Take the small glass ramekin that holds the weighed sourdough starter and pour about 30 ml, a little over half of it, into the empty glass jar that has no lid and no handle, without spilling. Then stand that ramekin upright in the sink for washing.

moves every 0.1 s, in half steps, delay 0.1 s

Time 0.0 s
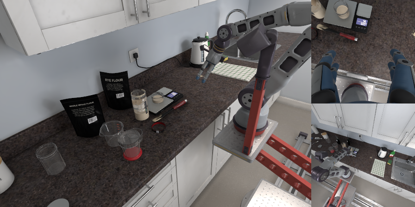C533 R556623506465591523549496587126t518426647i518574647m482574647r482426647e644543428

hold
R495502503t500504500i500496500m500496500r500504500
R487504509501500502500t500507500i500493500m500493500r500507500
R471508521505500506500t500510500i500491500m500491500r500509500
R453514530508500507500t500510500i500491500m500491500r500509500
R430520538512500510500t500506502i500488503m500488503r500512503
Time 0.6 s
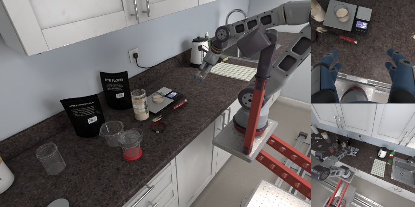C533 R552624509463590525549496587113t518435647i518565647m482565647r482435647e642542430

R413524541514500515500t500495500i500501500m500501500r500499500
R401528537513498519500t500497499i500500499m500500499r500500499
R397532532513496520500t500501499i500501498m500501498r500499498
R394534520512494522500t500505499i500501499m500501499r500499499
R393534510510492524500t500516501i500480501m500480501r500520501
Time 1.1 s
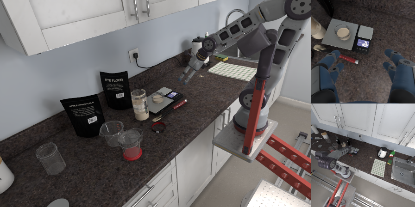C533 R529630518452581534549493587106t518438647i518560647m482560647r482440647e629534447

R392534499509490526500t500501500i500499500m500499500r500500499
R392536491507490527500i500503499m500503499r500497499
R397538482507490527500t500494499
R403538475505490526500
R422532475504492522500
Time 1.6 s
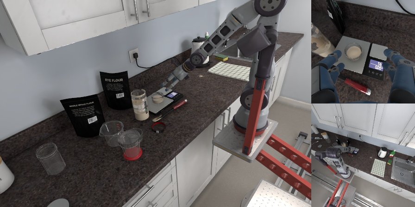C533 R502639517434567534544497590102t518440647i518559647m482559647r482441647e607531463

R442526476503492518500
R467514484
hold
R496500499499500502500
hold
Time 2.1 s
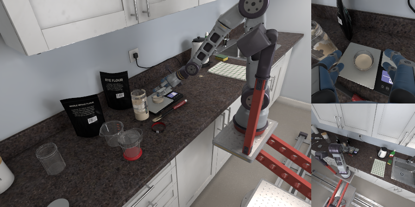C533 R492643513427560532540499592103t518440647i518559646m482559646r482441646e593533469

R500500500
R500502500t500505500i500497500m500497500r500503500
R498510501t500507500i500495500m500495500r500505500
R494522505i500495500m500495500r500505500
R489540507499500502500i500494501m500494501r500506501
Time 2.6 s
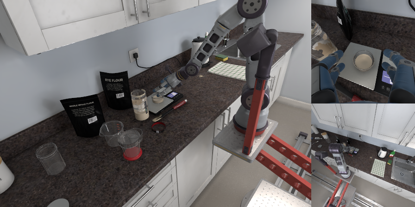C533 R491644513426560532540500592096t518445647i518557646m482557646r482443646e592533469

R485552508t500513500i500478500m500478500r500522500
R483554507t500498500i500499500m500499500r500501500
R486542506t500501500i500496500m500496500r500504500
R488536505t500494500i500510500m500510500r500490500
R488532505
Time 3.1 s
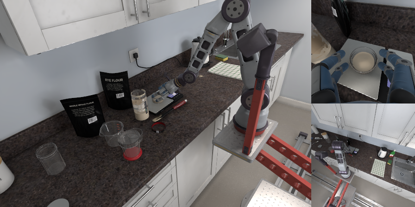C533 R488656515426559532540500592081t518450647i518547647m482547647r482453647e579536475

R491528503
R493520504
R496510501
R498504501
hold
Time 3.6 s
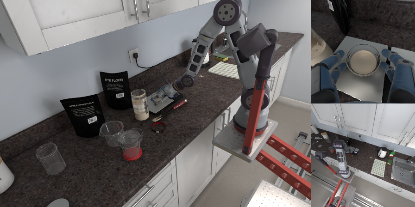C533 R486661516426559532540500592089t518447647i518553647m482553647r482447647e572539478

hold
Rt500502500i500501500m500501500r500499500
Rt500505500i500498500m500498500r500502500
Rt500506500i500497500m500497500r500503500
Rt500503500
Rt500501500i500496500m500496500r500504500
Ri500496500m500496500r500504500
Rt500501500
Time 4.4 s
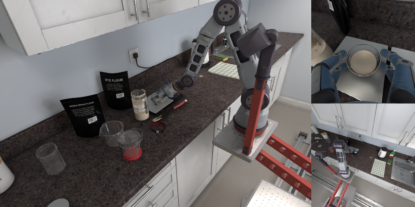C533 R486661516426559532540500592081t518453647i518550647m482550647r482450647e572539478

Rt500502500i500496500m500496500r500504500
Rt500503500i500496500m500496500r500504500
Ri500496500m500496500r500504500
Rt500502500i500496500m500496500r500504500
Rt500503500i500496500m500496500r500504500
Rt500504500i500501500m500495500r500505500
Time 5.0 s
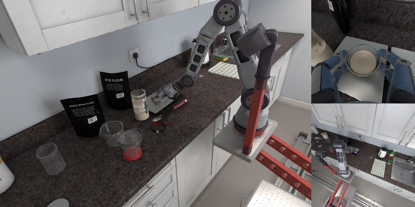C533 R486661516426559532540500592073t518455647i518544647m482543647r482457647e572539478

Rt500500499i500499500m500499500r500501500
Rt500509499i500485498m500486498r500514498
Rt500519497i500470494m500472494r500527494
Rt500525496i500464491m500464491r500535491
hold
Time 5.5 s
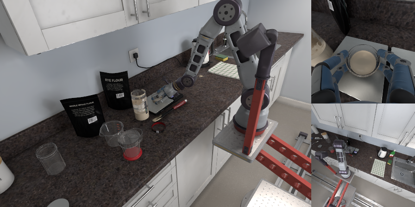C533 R486661516426559532540500592068t518458646i518542647m482540647r482460647e572539478

hold
R500498500m500466491r500534491
R500488500
R500472500
R501450496
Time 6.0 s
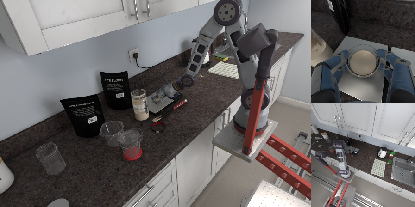C533 R486661516426559532540500592066t519459646i518541646m482540646r482460647e573539478

R505434491500498500500
R514424475502496501500
R521420456501492502500
R531420438503490505500
R535420431503488505500
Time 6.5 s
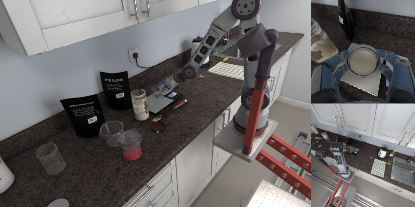C533 R488645511425558531538500593066t519459646i518541646m482540646r482460647e590533470

R540426422501484502500
R539432418499484502500
R539442420499484502500
R533450426499484502500
R523464444500488500500
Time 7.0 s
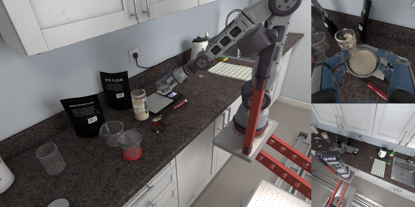C533 R498627492420556522526500597066t519459646i518541646m482540646r482460647e619532459

R513476462500492500500
R506488481
hold
hold
hold
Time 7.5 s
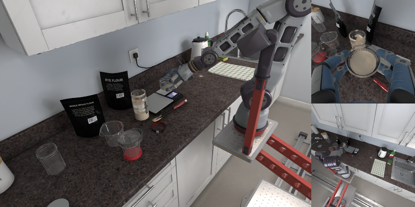C533 R501621483419556517520500598066t519459646i518541646m482540646r482460647e630533457

B500502500
B500507500
B500516500
B500526500
B500535500
B500542500
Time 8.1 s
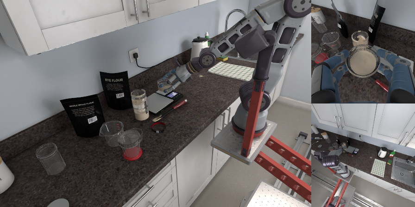C533 R499621480419556516520500598066t519459646i518541646m482540646r482460647e626533453

B500549500
B500556500
B500562500
B500567501
B500571501
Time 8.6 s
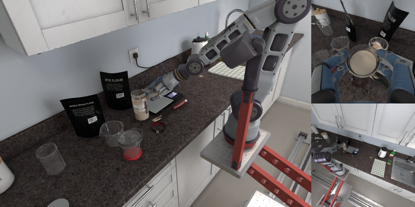C533 R482621464419556516520500598066t519459646i518541646m482540646r482460647e608533435

B500574500
B500576500
B500577500
B500577500
B500575500
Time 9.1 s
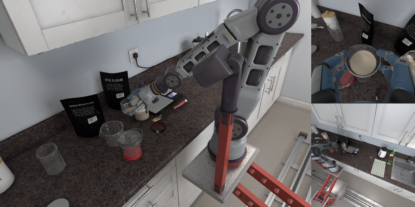C533 R454621434419556516520500598066t519459646i518541646m482540646r482460647e582533409

B500572500
B501569501
B501564500
B500559500
B499552500
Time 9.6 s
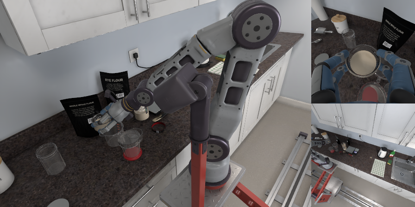C533 R428621409419556516520500598066t519459646i518541646m482540646r482460647e557533383

B500546501
B501538500
B500530500
B499521500
B500512500
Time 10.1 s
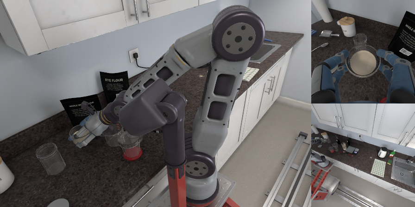C533 R414621394419556516520500598066t519459646i518541646m482540646r482460647e541533367

hold
hold
hold
hold
hold
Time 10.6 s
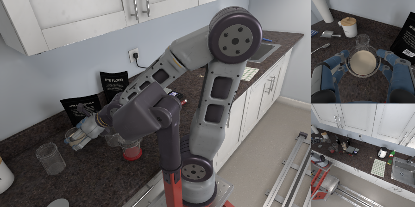C533 R411621391419556516520500598066t519459646i518541646m482540646r482460647e539533365

R489504503507496498500
R475508505515488492500
R453516511527480485500
R437518515537470482500
R426524517542466479500
R426522516544462478500
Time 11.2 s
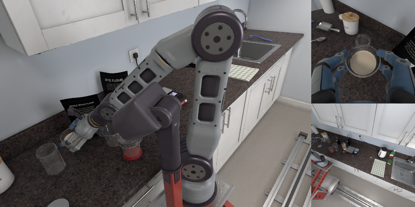C533 R402624393421560516506482598066t519459646i518541646m482540646r482460647e528532368

R430520517546462478500t500526494i500463490m500463489r500537489
R437514517546460480500
R446506519545460482500
R454500520543460482500
R460494521543458482500
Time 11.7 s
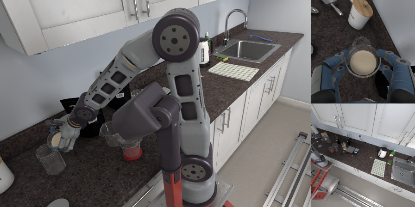C533 R386629397428567515468448580065t519460646i518541646m482540646r482460646e507532372

R462494522541458483500
R464494523543456483500
R465494521543456483500
R465494519542456485500
R468494517541454487500
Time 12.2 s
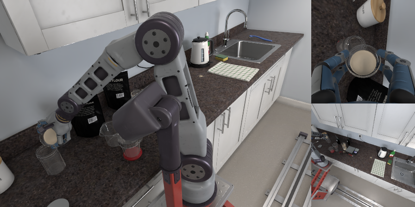C533 R376628402432572515437433539065t519460646i518541646m482540646r482460646e498533374

R471496514543454490500
R474498511544454492500
R473500507544456492500
R475500507543456494500
R480500504537462494500
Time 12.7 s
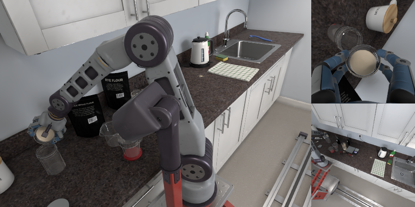C533 R369628405433572516426434486065t519460646i518541646m482540646r482460646e491535376

R486500504530468497500
R490498499525476499500
R492500498520480502500
R495498494518484503500
R497498495516484503500
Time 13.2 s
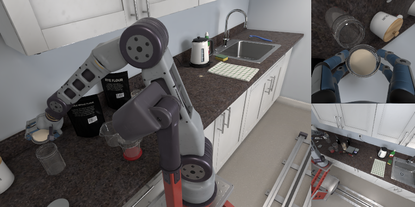C533 R365628405430569516433444451065t519460646i518541646m482540646r482461646e489536377

R498498493516484503500
R500500494516484503500
R500500494516486503500
R500498494513490504500
R499498496511492503500
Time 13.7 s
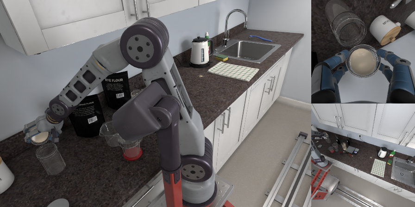C533 R364628404426566516442450436065t519460646i518541646m482540646r482461646e489536376

R502500494510492503500
R502500494511492503500
R502500494511492503500
R499500496511492503500
R501500496510492503500
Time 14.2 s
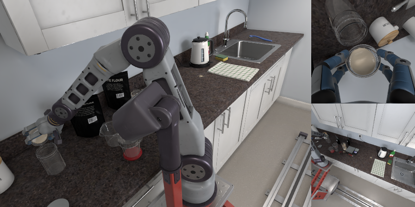C533 R364627403423561517449456426065t519460646i518541646m482540646r482461646e490536376

R501500496509492505500
R502498494509492505500
R502500494509494505500
R501500496509494505500
R501500496509494505500
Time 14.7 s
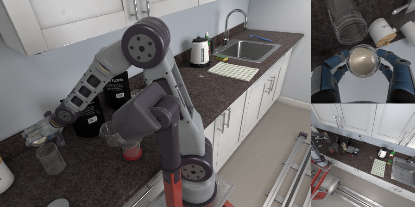C533 R364627402420558516455460420065t519460646i518541646m482540646r482461646e490535376

R501498496509494505500
R504498495509496505500
R503500497508496507500
R503500497508496507500
R503500497507496504500
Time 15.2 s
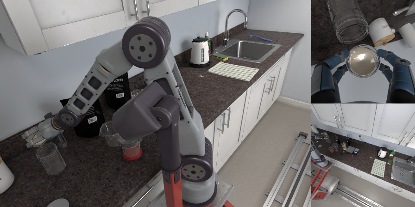C533 R365627401416552517461465415065t519460646i518541646m482540646r482461646e490535375

R501500496507496504500
R501500498505496504500
R501500498503498503500
hold
hold
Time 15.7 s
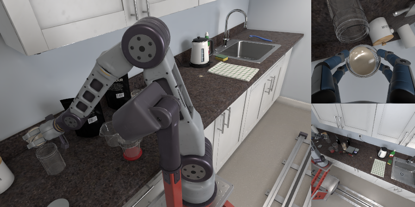C533 R365627400414548517465468412065t519460646i518541646m482540646r482461646e490535375

hold
hold
hold
hold
R502500501504498501500
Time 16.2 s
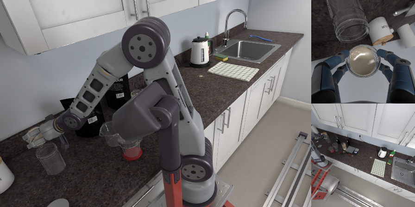C533 R365627400414548517465468412065t519460646i518541646m482540646r482461646e490535375

R502500499505496504500
R502500499507496504500
R503500497507496504500
R503500497507498506500
R503498497507498506500
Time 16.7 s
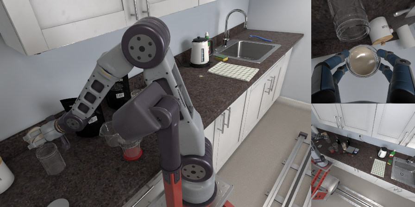C533 R365627400412545517468471410065t519460646i518541646m482540646r482461646e490535375

R503500497507498506500
R503500497505496506500
R502500499505496506500
R502500499507498504500
R503500497507498506500
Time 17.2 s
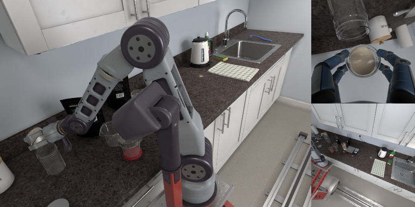C533 R366627399410540517471474408065t519460646i518541646m482540646r482461646e489536376

R503500497507498506500
R502500499505498506500
R501500498505498506500
R503502497505498506500
R503502497505498506500
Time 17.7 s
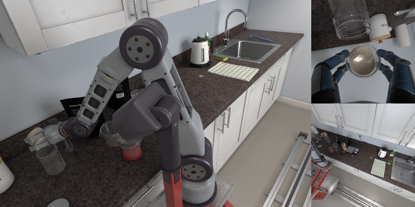C533 R367627399408535517474478406065t519460646i518541646m482540646r482461646e488536376

R503500497504498507500
R502500499504500507500
R504500499504500507500
R502500499505500506500
R502500499503498505500
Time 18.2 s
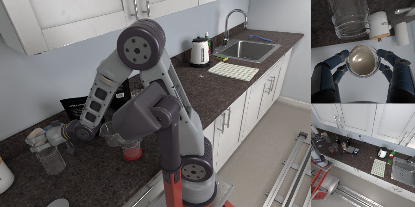C533 R367627398406529518476480405065t519460646i518541646m482540646r482461646e487536376

hold
R502500501501500504500
hold
R501502498503500503500
R501500498
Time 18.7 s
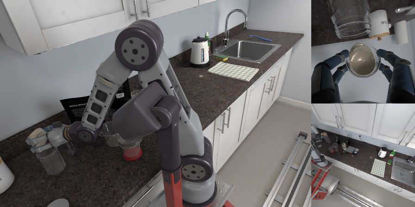C533 R368627398405525518477480405065t519460646i518541646m482540646r482461646e485537376

R501502498501500502500
R502498501501500504500
R502500501
R502500501501498502500
R502500499503498503500
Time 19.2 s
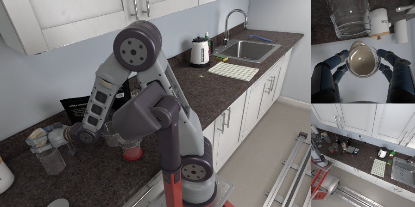C533 R368627398404523518478481404065t519460646i518541646m482540646r482461646e484537376

hold
R501500498501500502500
R500500500501500504500
hold
R502500501501500502500
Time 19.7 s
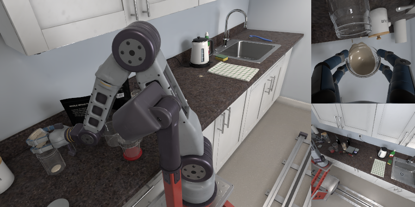C533 R368627397404520517479482404065t519460646i518541646m482540646r482461646e483538376

R502500499501500502500
R502500499503500503500
hold
R500500500501500502500
R501500498501500504500
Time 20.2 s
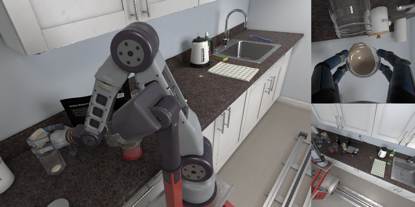C533 R369627397403518518479484404065t519460646i518541646m482540646r482461646e482538377

hold
R502502499501500502500
R502500501501500502500
R502500501503500505500
hold
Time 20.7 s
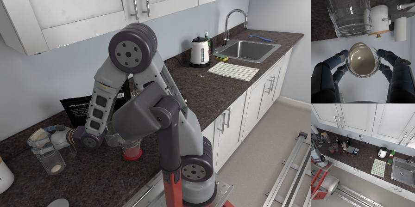C533 R369627397403515518480484403065t519460646i518541646m482540646r482461646e481538377

R501502498
R501500498501500502500
hold
hold
hold
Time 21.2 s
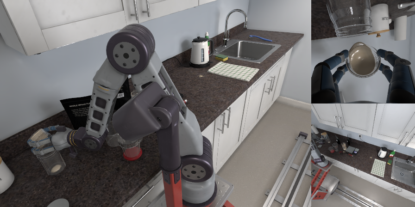C533 R369628397402512518480485403065t519460646i518541646m482540646r482461646e480539377

hold
hold
R500500500501498502500
R501500498501498504500
hold
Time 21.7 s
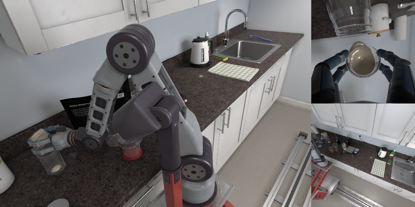C533 R369628397402512518480485403065t519460646i518541646m482540646r482461646e479539377

R502500499501500504500
hold
R502502499503500503500
R502500499503500503500
R501502498501500502500
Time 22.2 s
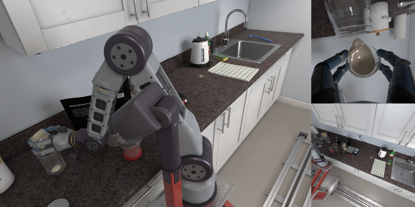C533 R370628397402508518481485403065t519460646i518541646m482540646r482461646e478540377

R500500500501500502500
R500498500
hold
hold
hold
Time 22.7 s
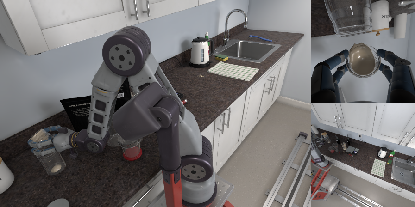C533 R370628397402507518482486403065t519460646i518541646m482540646r482461646e477540378

hold
hold
R500502500499500502500
hold
R501502498501500502500
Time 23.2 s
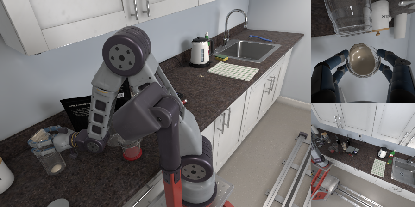C533 R370628397402507518482486403065t519460646i518541646m482540646r482461646e476540378

R502500499501500504500
R502502499501500504500
R502502501501500504500
hold
R500500500501500502500
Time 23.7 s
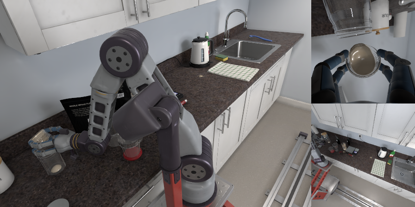C533 R370628397402504518482486403065t519460646i518541646m482540646r482461646e474541378

hold
hold
hold
hold
hold
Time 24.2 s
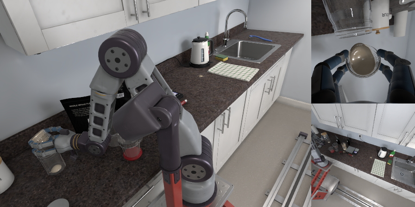C533 R370628397402502518482486403065t519460646i518541646m482540646r482461646e474542378

R501500498501500502500
R502500499503500505500
hold
R502500501501500504500
R501500498501498504500
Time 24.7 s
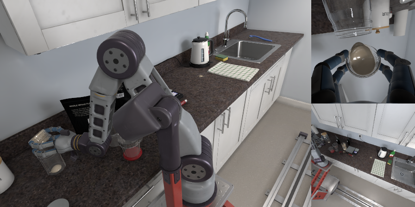C533 R371628396402500518482487402065t519460646i518541646m482540646r482461646e472542378

hold
R502500501501500504500
R502500501
R502500501501500502500
R501500498
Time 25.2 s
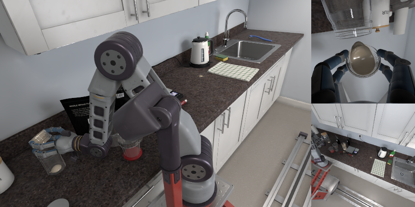C533 R371628396402497517483487402065t519460646i518541646m482540646r482461646e470543379

hold
hold
hold
hold
hold
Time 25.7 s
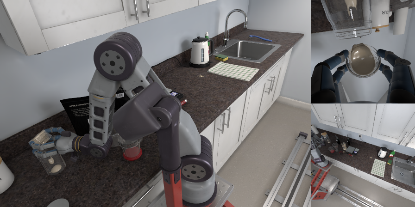C533 R371628396402496517483487402065t519460646i518541646m482540646r482461646e470544379

R500498500502502501500
R499498502501502502500
R500500500
R502502501501500504500
hold
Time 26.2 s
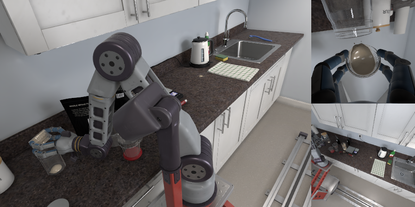C533 R371628396402495518483488402065t519460646i518541646m482540646r482461646e469544379

R502502501501500504500
R502498499501500504500
R500502500501500502500
R500500500501500502500
hold
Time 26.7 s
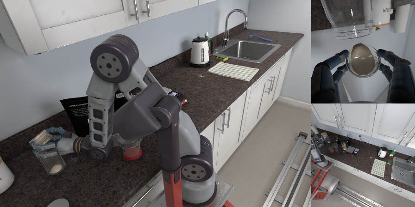C533 R371628396402492518483488402065t519460646i518541646m482540646r482461646e467545379

hold
hold
hold
hold
R501500498
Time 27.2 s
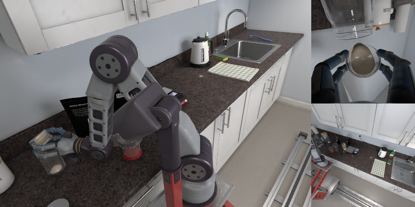C533 R371629396402491518483488402065t519460646i518541646m482540646r482461646e467545379

R501500498501500502500
hold
R500500500501500504500
R502500499501500504500
hold
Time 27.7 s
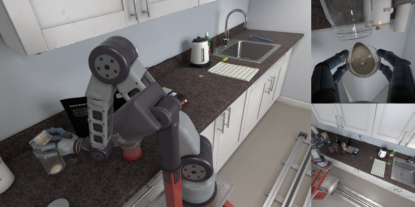C533 R371629396402490518483489402065t519460646i518541646m482540646r482461646e466546379

R502500499503500503500
R500500500503500505500
R500502500
hold
hold
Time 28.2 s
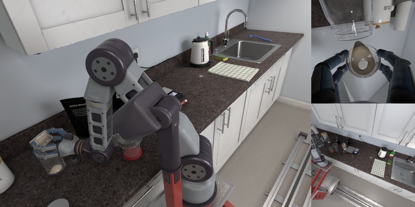C533 R372629396403486518484490402065t519460646i518541646m482540646r482461646e463548380

hold
hold
hold
hold
R502500501499500502500
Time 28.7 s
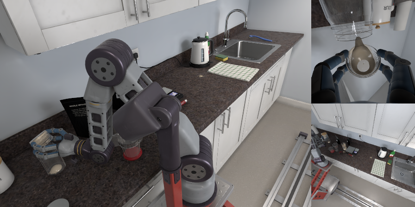C533 R372629396403486518484490402065t519460646i518541646m482540646r482461646e463548380

R502500501501500502500
R502500501501500504500
R501500498
R501502498501500504500
hold
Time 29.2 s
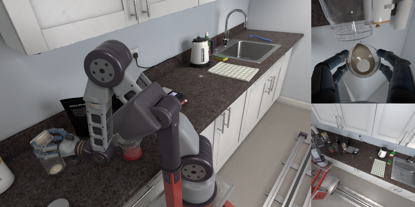C533 R372629396403484518484490402065t519460646i518541646m482540646r482461646e462548380

R502502501503500503500
hold
hold
hold
hold
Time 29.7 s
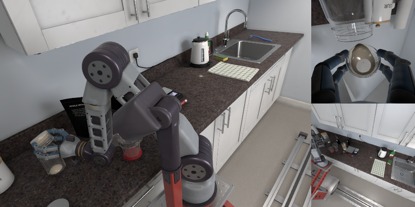C533 R372629396403482517484491402065t519460646i518541646m482540646r482461646e460550380

hold
hold
hold
R498498501497500497500
R496498501495500494500
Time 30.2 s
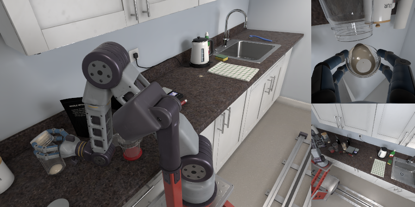C533 R372629396403482517484491402065t519460646i518541646m482540646r482461646e460550380

R493494502493500488500
R493494502494500479500
R493488504491500474500
R488490505488500469500
R488490507485500466500
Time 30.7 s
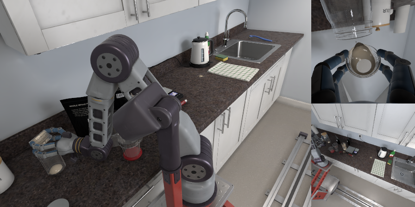C533 R371629396402495518483487402065t519460646i518541646m482540646r482461646e469544379

R488490507484502464500
R487490509482502463500
R485490508480504463500
R486494511477506466500
R488496511476508470500
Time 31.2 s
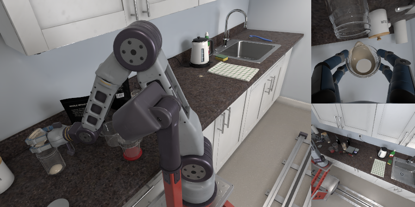C533 R367627398405527517477479405065t519460646i518541646m482540646r482461646e486537376

R492496512476510476500
R495496511479510481500
R496498507483508487500
R496498505490506491500
hold
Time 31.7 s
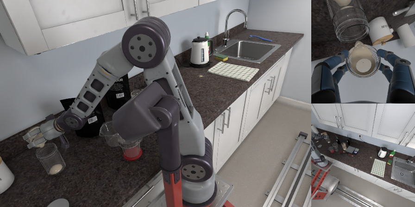C533 R365627400414547517465468412065t519460646i518541646m482540646r482461646e490535376

R498500499500500500500
R501502498503498503500
R501500496505496504500
R503498497507496506500
R503498497508496507500
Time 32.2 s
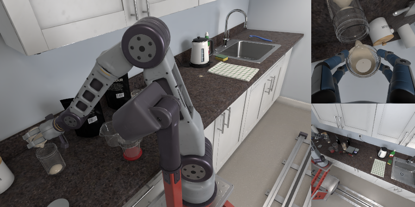C533 R365627400414549517464467412065t519460646i518541646m482540646r482461646e490535376

R504500495510496509500
R504500495512494510500
R504502495512494510500
R506502495512496510500
R506502493511496512500
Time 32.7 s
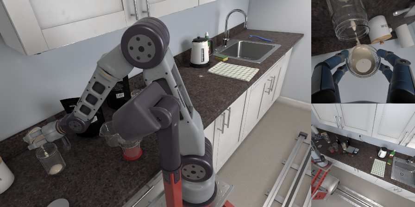C533 R366627399410541517470473408065t519460646i518541646m482540646r482461646e489536376

R506502495512496514500
R506502495511496514500
R506502495510496516500
R507502496510498516500
R507504496508498515500
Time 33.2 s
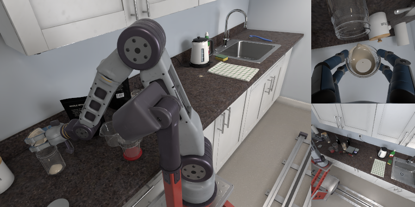C533 R367627398406529517476479405065t519460646i518541646m482540646r482461646e487536376

R506502495508498515500
R505504497508498515500
R506504495508498515500
R506502495508500515500
R505504497506500514500
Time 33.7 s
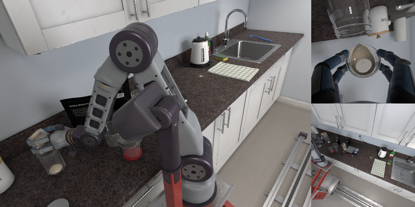C533 R368628397403517517480483404065t519460646i518541646m482540646r482461646e481538377

R505502497507500512500
R504502499505498512500
R505502497503500509500
R502504499503500509500
R503502497
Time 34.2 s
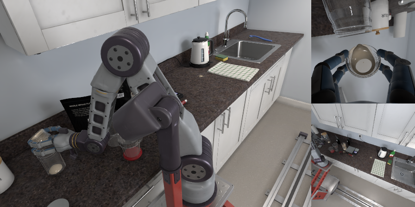C533 R370628397402504518482486403065t519460646i518541646m482540646r482461646e475541378

R500502500503500505500
R502500501501500504500
hold
hold
hold
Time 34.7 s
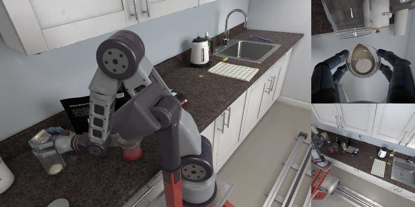C533 R370628396402500518483486402065t519460646i518541646m482540646r482461646e472542378

hold
hold
hold
R501498498502500501500
hold
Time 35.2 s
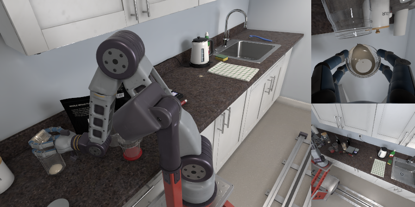C533 R370628396402500518483486402065t519460646i518541646m482540646r482461646e472542378

R502500499503500503500
hold
R500502500501500504500
R501500498501500504500
R501502498501500504500
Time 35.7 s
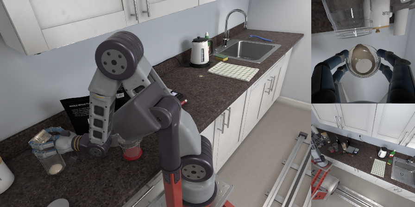C533 R371628396402498518483488402065t519460646i518541646m482540646r482461646e471543379

R502500499501500502500
R502500501501500502500
hold
hold
hold
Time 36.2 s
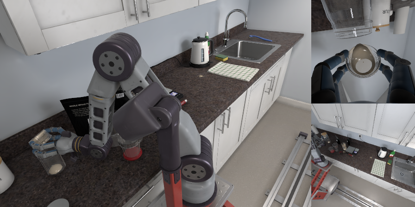C533 R371628396402495518483488402065t519460646i518541646m482540646r482461646e469544379

hold
hold
hold
R500502500
R499502502499500502500
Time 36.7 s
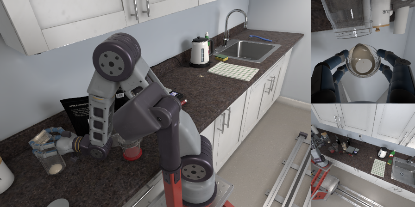C533 R371628396402495518483488402065t519460646i518541646m482540646r482461646e469544379

R500502500501500504500
hold
R502500499501500502500
R502500501501500504500
hold
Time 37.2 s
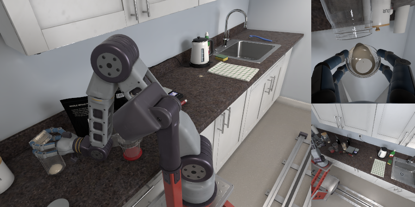C533 R371629396402493518483488402065t519460646i518541646m482540646r482461646e468545379

R500502500501500504500
R502500499501500502500
hold
R500498500
hold
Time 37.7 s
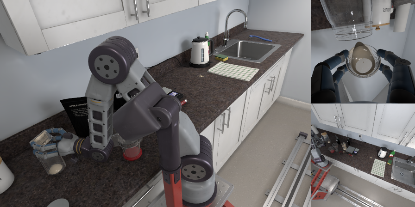C533 R372629396402490518484489402065t519460646i518541646m482540646r482461646e466546379

hold
hold
hold
R501500498501500502500
hold
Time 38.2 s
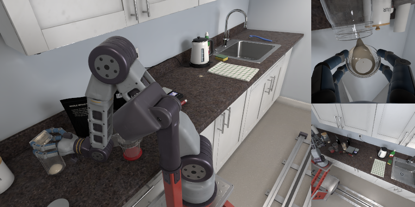C533 R371629396402490518484489402065t519460646i518541646m482540646r482461646e466546380

R502500499501500504500
R502500501503500505500
hold
R500502500501500504500
R502500499501500504500
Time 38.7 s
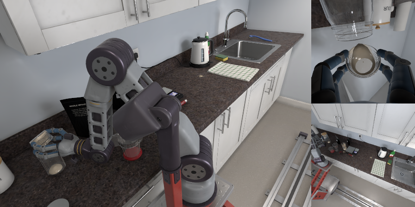C533 R372629396402487517484490402065t519460646i518541646m482540646r482461646e463547380

hold
R502498499501500502500
R500500500
hold
hold
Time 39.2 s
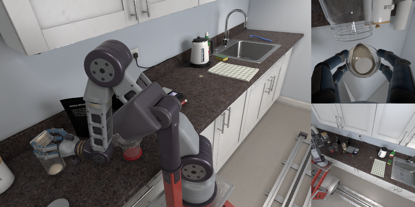C533 R372629396403485517484490402065t519460646i518541646m482540646r482461646e462548380

hold
hold
hold
hold
R500500500501500502500
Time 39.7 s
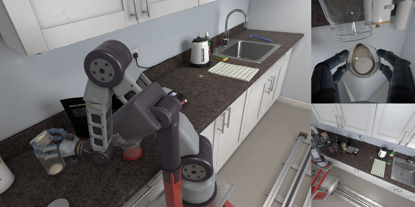C533 R372629396403484517484490402065t519460646i518541646m482540646r482461646e462548380

hold
R500502500501500504500
R502500499501500504500
hold
R502500499501500502500
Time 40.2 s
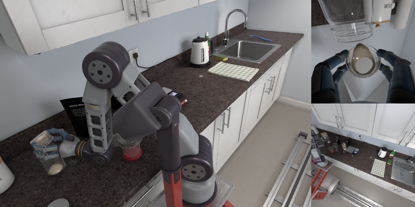C533 R372630396403482517484490402065t519460646i518541646m482540646r482461646e460550381

R500502500501500504500
hold
hold
hold
hold
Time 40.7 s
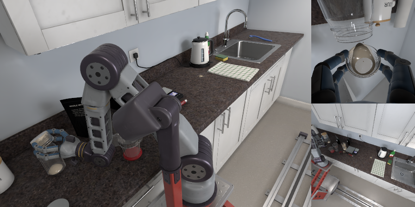C533 R372629396404480517485490402065t519460646i518541646m482540646r482461646e458551381

hold
R498498501498500493500
R495494503493500483500
R490488505486500469500
R483488507480500456500
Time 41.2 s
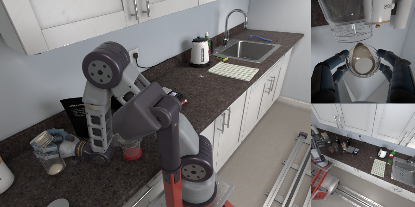C533 R372629396403485517484489402065t519460646i518541646m482540646r482461646e462548380

R483484509478502448500
R482484511477504445500
R484486512472508448500
R483492516466512452500
R487494517460516459500
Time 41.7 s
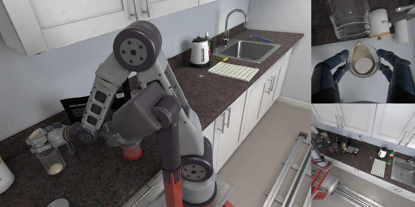C533 R367627398406528518475478406065t519460646i518541646m482540646r482461646e486537376

R488496519456520464500
R492496519456526472500
R496498520456530480500
R500500515464526489500
R501502511479516494500
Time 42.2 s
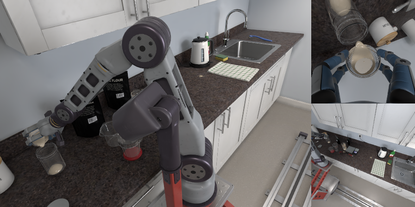C533 R365627402421559518450456425065t519460646i518541646m482540646r482461646e490535376

hold
hold
hold
hold
hold
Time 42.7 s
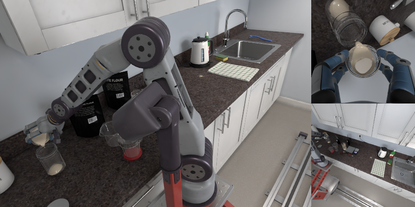C533 R365628404424563517444451433065t519460646i518541646m482540646r482461646e490535376

hold
hold
R501498504490508499500
R502498509480518496500
R503498511476524495500
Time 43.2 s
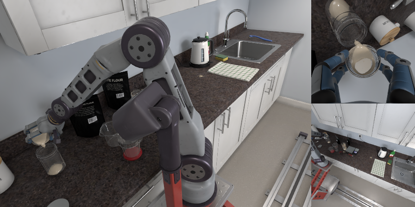C533 R365628404425564517443450435065t519460646i518541646m482540646r482461646e490535376

R503500509476524495500
R503500509476524495500
R502500509474524496500
R506500508468530501500
R510500507465538504500
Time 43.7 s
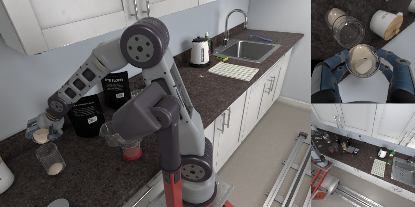C533 R366628406431570517430441460065t519460646i518541646m482540646r482461646e489536377

R514498508462542507500
R516498509460544507500
R516498509460544507500
R515500505462544507500
R514502502463542512500
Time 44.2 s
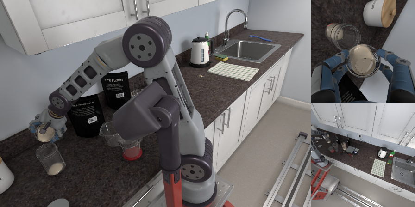C533 R369628408434573517427432508065t519460646i518541646m482540646r482461646e491535377

R515502498462542514500
R516504496462542516500
R514504494462542516500
R515504492461542518500
R513502491461540518500
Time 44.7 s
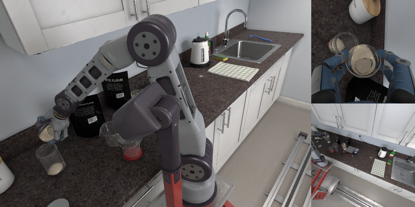C533 R373629408432571518447435554065t519460646i518541646m482540646r482461646e494534376

R514504489461540520500
R512506489461538520500
R512506487461538518500
R510508486462536516500
R509508484459534517500
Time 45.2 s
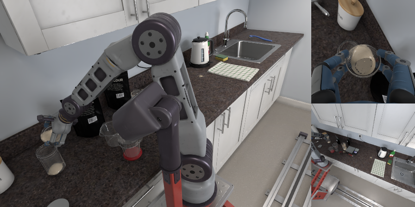C533 R376630406427566518480454587065t519460646i518541646m482540646r482461646e497534375

R510510482459534519500
R508510481456532520500
R508510481457530518500
R505508485464524514500
R503504489476518512500
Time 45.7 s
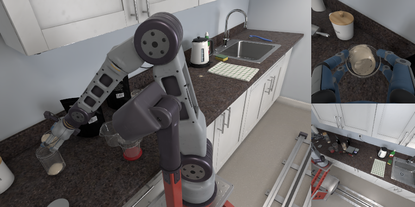C533 R378632401423561517512488599065t519460646i518541646m482540646r482461646e498533374

R502504494488510507500
hold
hold
hold
hold
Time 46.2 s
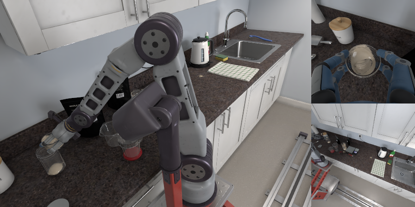C533 R378633400421559517521500598065t519460646i518541646m482540646r482461646e498533374

hold
hold
hold
hold
hold
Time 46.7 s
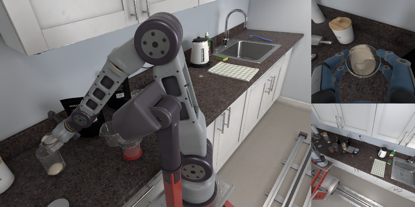C533 R378633400421559517521500598065t519460646i518541646m482540646r482461646e498533374

hold
hold
hold
hold
hold
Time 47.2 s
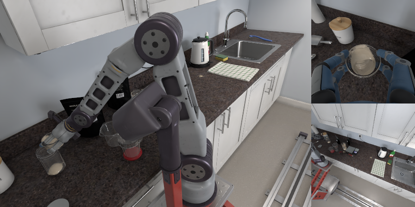C533 R378633400421559517521500598065t519460646i518541646m482540646r482461646e498533374

hold
hold
hold
hold
R507490498499500502500
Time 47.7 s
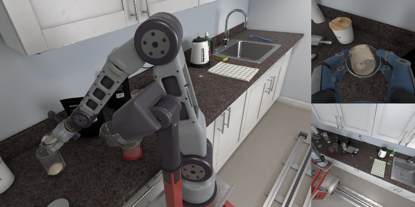C533 R378633400421559517521500598065t519460646i518541646m482540646r482461646e498533374

R516478494
R531456486502498507500
R541440481503498509500
R548428479502498509500
R546430480502498507500
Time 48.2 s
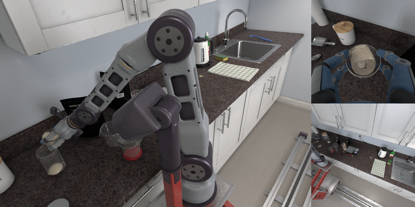C533 R382627398419557517520500598065t519460646i518541646m482540646r482461646e508532372

R536446484501498504500
R524466488
R510486495
hold
hold
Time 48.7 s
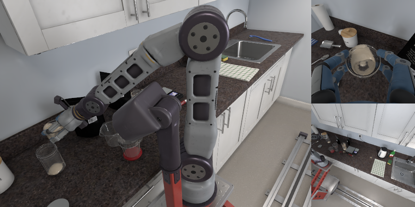C533 R391613394417553516519500598065t519460646i518541646m482540646r482461646e524531369

R500498500501500502500
hold
R500500500500500500500
B500498500
B500495499
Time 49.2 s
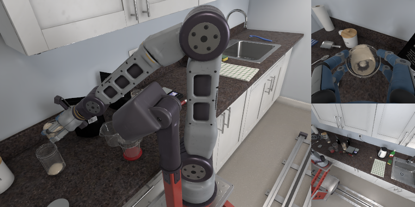C533 R391613394416552516519500598065t519460646i518541646m482540646r482461646e524531369

B500491499
B500486498
B500480497
B500474496
B500470496
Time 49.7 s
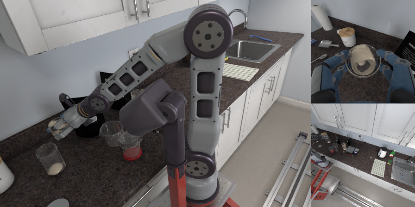C533 R395613399416552517520500598065t519460646i518541646m482540646r482461646e528531373

B500465495
B500461494
B501456494
B501452494
B501448493
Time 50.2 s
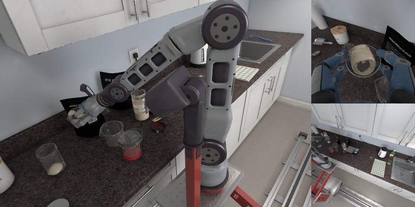C533 R408613413417552518521500598065t519460646i518541646m482540646r482461646e541531386

B501444492
B502440491
B503436491
B503433490
B503430490
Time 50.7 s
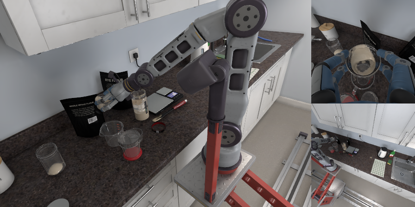C533 R432613441417552520524500597065t519460646i518541646m482540646r482461646e563531408

B504428490
B505426490
B505424489
B506422489
B507421489
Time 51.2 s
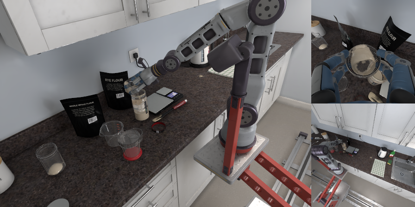C533 R460613473418552523528500596065t519460646i518541646m482540646r482461646e590531436

B507420489
B508419488
B509419488
B510419488
B510420489
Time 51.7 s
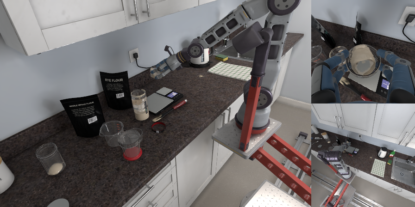C533 R489613505419552526531500595065t519460646i518541646m482540646r482461646e621531466

B510421489
B511422489
B512423489
B512425489
B512428490
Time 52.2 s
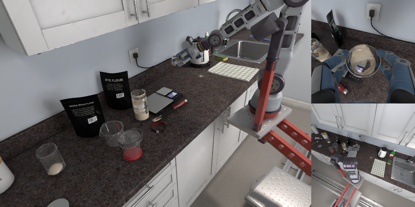C533 R525613544420552530535500594065t519460646i518541646m482540646r482461646e651531496

B512430490
B512432490
B512435490
B512439491
B512443492
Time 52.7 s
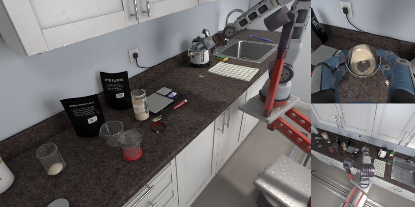C533 R551613572421552532538500592065t519460646i518541646m482540646r482461646e678531523

B511447493
B510450493
B510454493
B510459494
B509464495
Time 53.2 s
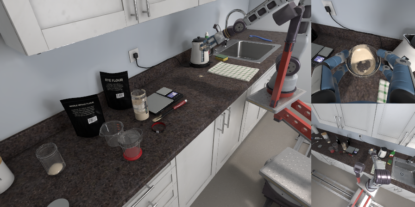C533 R576613598422552535541500591065t519460646i518541646m482540646r482461646e699531543

B507468495
B506473496
B505478497
B504483498
B503488498
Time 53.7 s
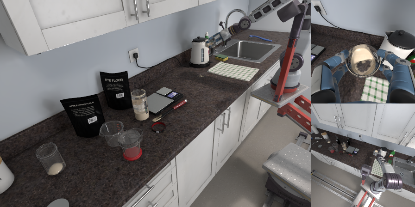C533 R588613612423552536542500591065t519460646i518541646m482540646r482461646e711531555

B502493499
hold
hold
hold
R511500505500502500500
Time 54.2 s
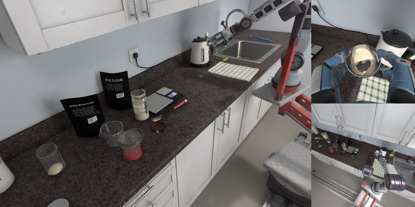C533 R591613615423552536543500590065t519460646i518541646m482540646r482461646e713531558

R525502514500506500500
R550506528499512498500
R570510540499516498500
R586514553499520498500
R590520562499524498500
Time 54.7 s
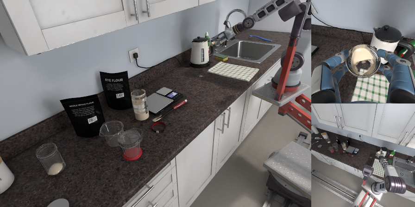C533 R600614620426553541549500587065t519460646i518541646m482540646r482461646e718532555

R587528572497526497500
R580534580499528498500
R574540587499528498500
R572542588499528498500
R570544588499528498500
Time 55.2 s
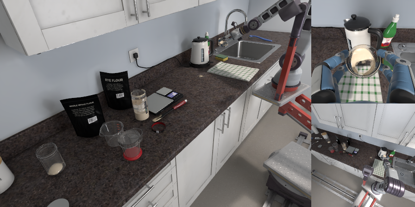C533 R620622638437555555566501575065t519460646i518541646m482540646r482461646e717532552

R570542588500528500500
R569542590500528500500
R570542588501526498500
R568542587501526498500
R568542587501524498500
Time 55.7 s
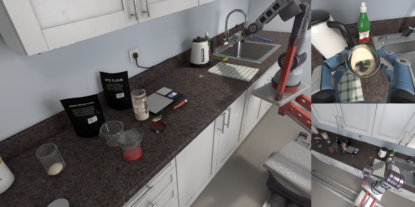C533 R637632660452556567581501558065t519460646i518541646m482540646r482461646e707531562

R567544589500524500500
R570544588500524500500
R568544587498524499500
R568542587499522498500
R568544587501520498500
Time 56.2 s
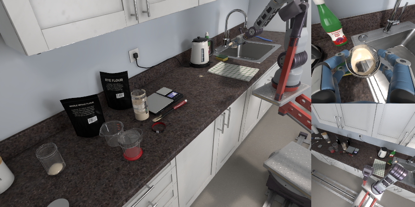C533 R653642680465557574590501543065t519460646i518541646m482540646r482461646e700534580

R568544587501520498500
R567546585500520500500
R568548581500518500500
R567550576500518500500
R566550574500516500500
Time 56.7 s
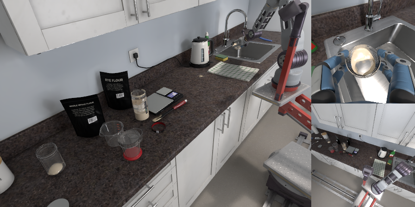C533 R670654701478558578596500527065t519460646i518541646m482540646r482461646e699540601

R563550569500516500500
R563552567500514500500
R563552563501514498500
R563554563501514498500
R563556561498512499500
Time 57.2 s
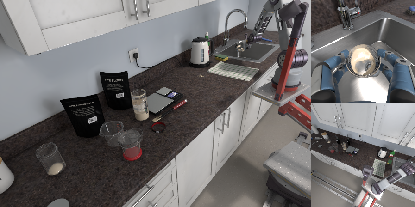C533 R688668721489558581599500513065t519460646i518541646m482540646r482461646e702551621

R563558561498512499500
R566556559500512500500
R564556559500512500500
R564556559500510500500
R562556558500510500500
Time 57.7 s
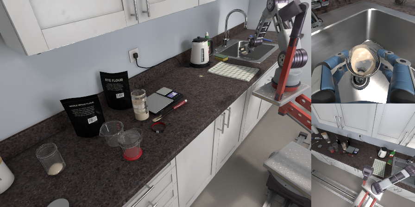C533 R704682736498559581600500503065t519460646i518541646m482540646r482461646e708564636

R553550551500508500500
R542544542500508500500
R529542529
R518546522
R509548517
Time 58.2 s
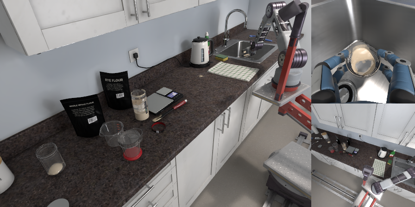C533 R716695748503559580600501496065t519460646i518541646m482540646r482461646e713577647

R504548516
R501540511500502500500
R500532506
R499518504
hold
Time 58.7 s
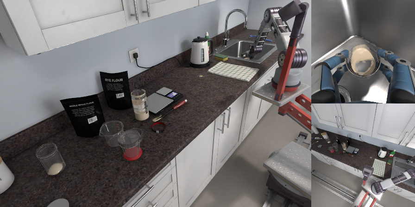C533 R718705752504560580600500495065t519460646i518541646m482540646r482461646e714587653

hold
hold
hold
R500500500
R500504500
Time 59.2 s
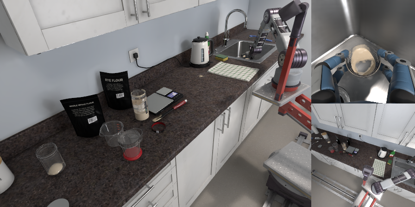C533 R718707752504560580600500495065t519460646i518541646m482540646r482461646e714587654

R500508500
R500510500
R500508500
R500508500
R500508500
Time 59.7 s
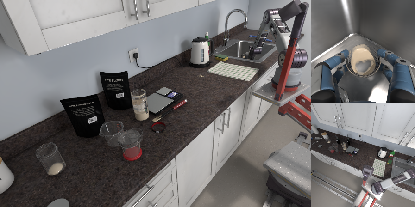C533 R718709752504560580600500495065t519460646i518541646m482540646r482461646e714589654

R500510500
R500510500
R500510500
R500498500
R501498498
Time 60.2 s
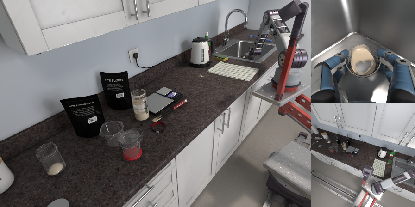C533 R718710752504559580600500495065t519460646i518541646m482540646r482461646e714590655

hold
hold
hold
hold
Rt499514498i500478496m500478496r500521496
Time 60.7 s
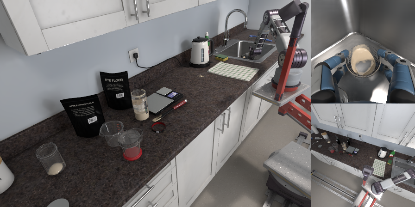C533 R718710752504560580600500495065t519460646i518541646m482540646r482461646e714590655

Rt500501500i500498500m500498500r500502500
Rt500499500i500501500m500501500r500499500
hold
Rt500500499
Rt500499500i500501500m500500501r500499500
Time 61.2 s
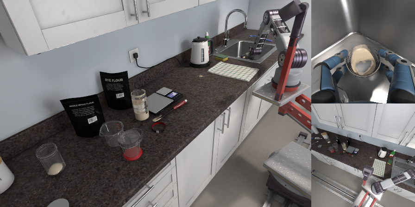C533 R718710752504560580600500495070t519458646i518543647m482543646r482459646e714590655

Rt500496500i500504500m500504500r500496500
Rt500492501i500508500m500508500r500491500
Rt499490501i500510500m500510500r500489500
Rt499490500i500510500m500511500r500489500
Rt499491500i500509500m500509500r500490500
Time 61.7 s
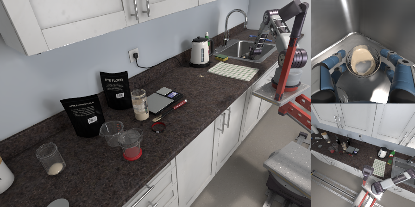C533 R718710752504560580600500495085t519450647i518551647m482550647r482451646e714590655

Ri500505500
hold
Rr500499500
hold
hold
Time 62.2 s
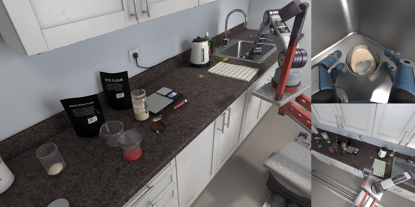C533 R718710752504560580600500495101t518441647i518558647m482558647r482441646e714590655

R500496500
R499484496
R499466489
R499442481
R498426472
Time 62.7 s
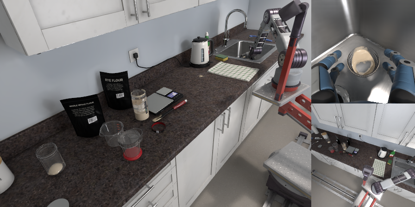C533 R718707751504559580600500495101t518441647i518558647m482558647r482441646e714587653

R498416466
R497412460
R498408451
R496404443
R497404441
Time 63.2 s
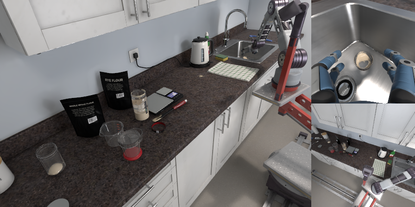C533 R717688743504559580600500495101t518441647i518558647m482558647r482441646e713568641

R497402441
R496404443
R496406444
R497414449
R498430458
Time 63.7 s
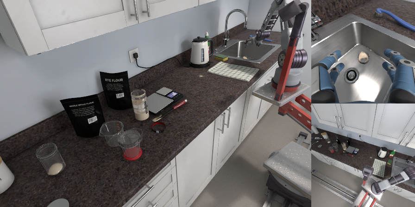C533 R717662727504559580600500495101t518441647i518558647m482558647r482441646e712549619

R498452470
R499472483
hold
hold
hold
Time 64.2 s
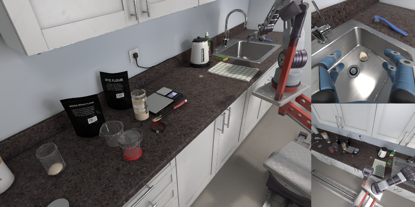C533 R716650720504559580600501495101t518441647i518558647m482558647r482441646e711542607

hold
hold
hold
hold
hold
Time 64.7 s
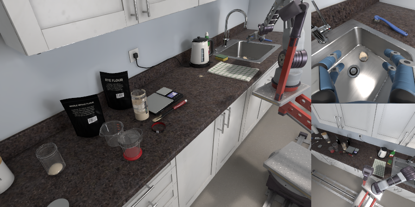C533 R716650720504560580600501495101t518441647i518558647m482558647r482441646e711542607

hold
hold
hold
hold
hold
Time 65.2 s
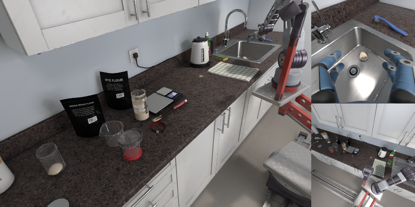C533 R716650720504560580600501495101t518441647i518558647m482558647r482441646e711542607

hold
hold
hold
hold
hold
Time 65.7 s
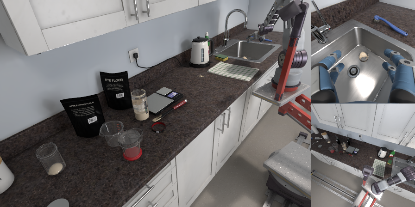C533 R716650720504560580600501495101t518441647i518558647m482558647r482441646e711542607

done
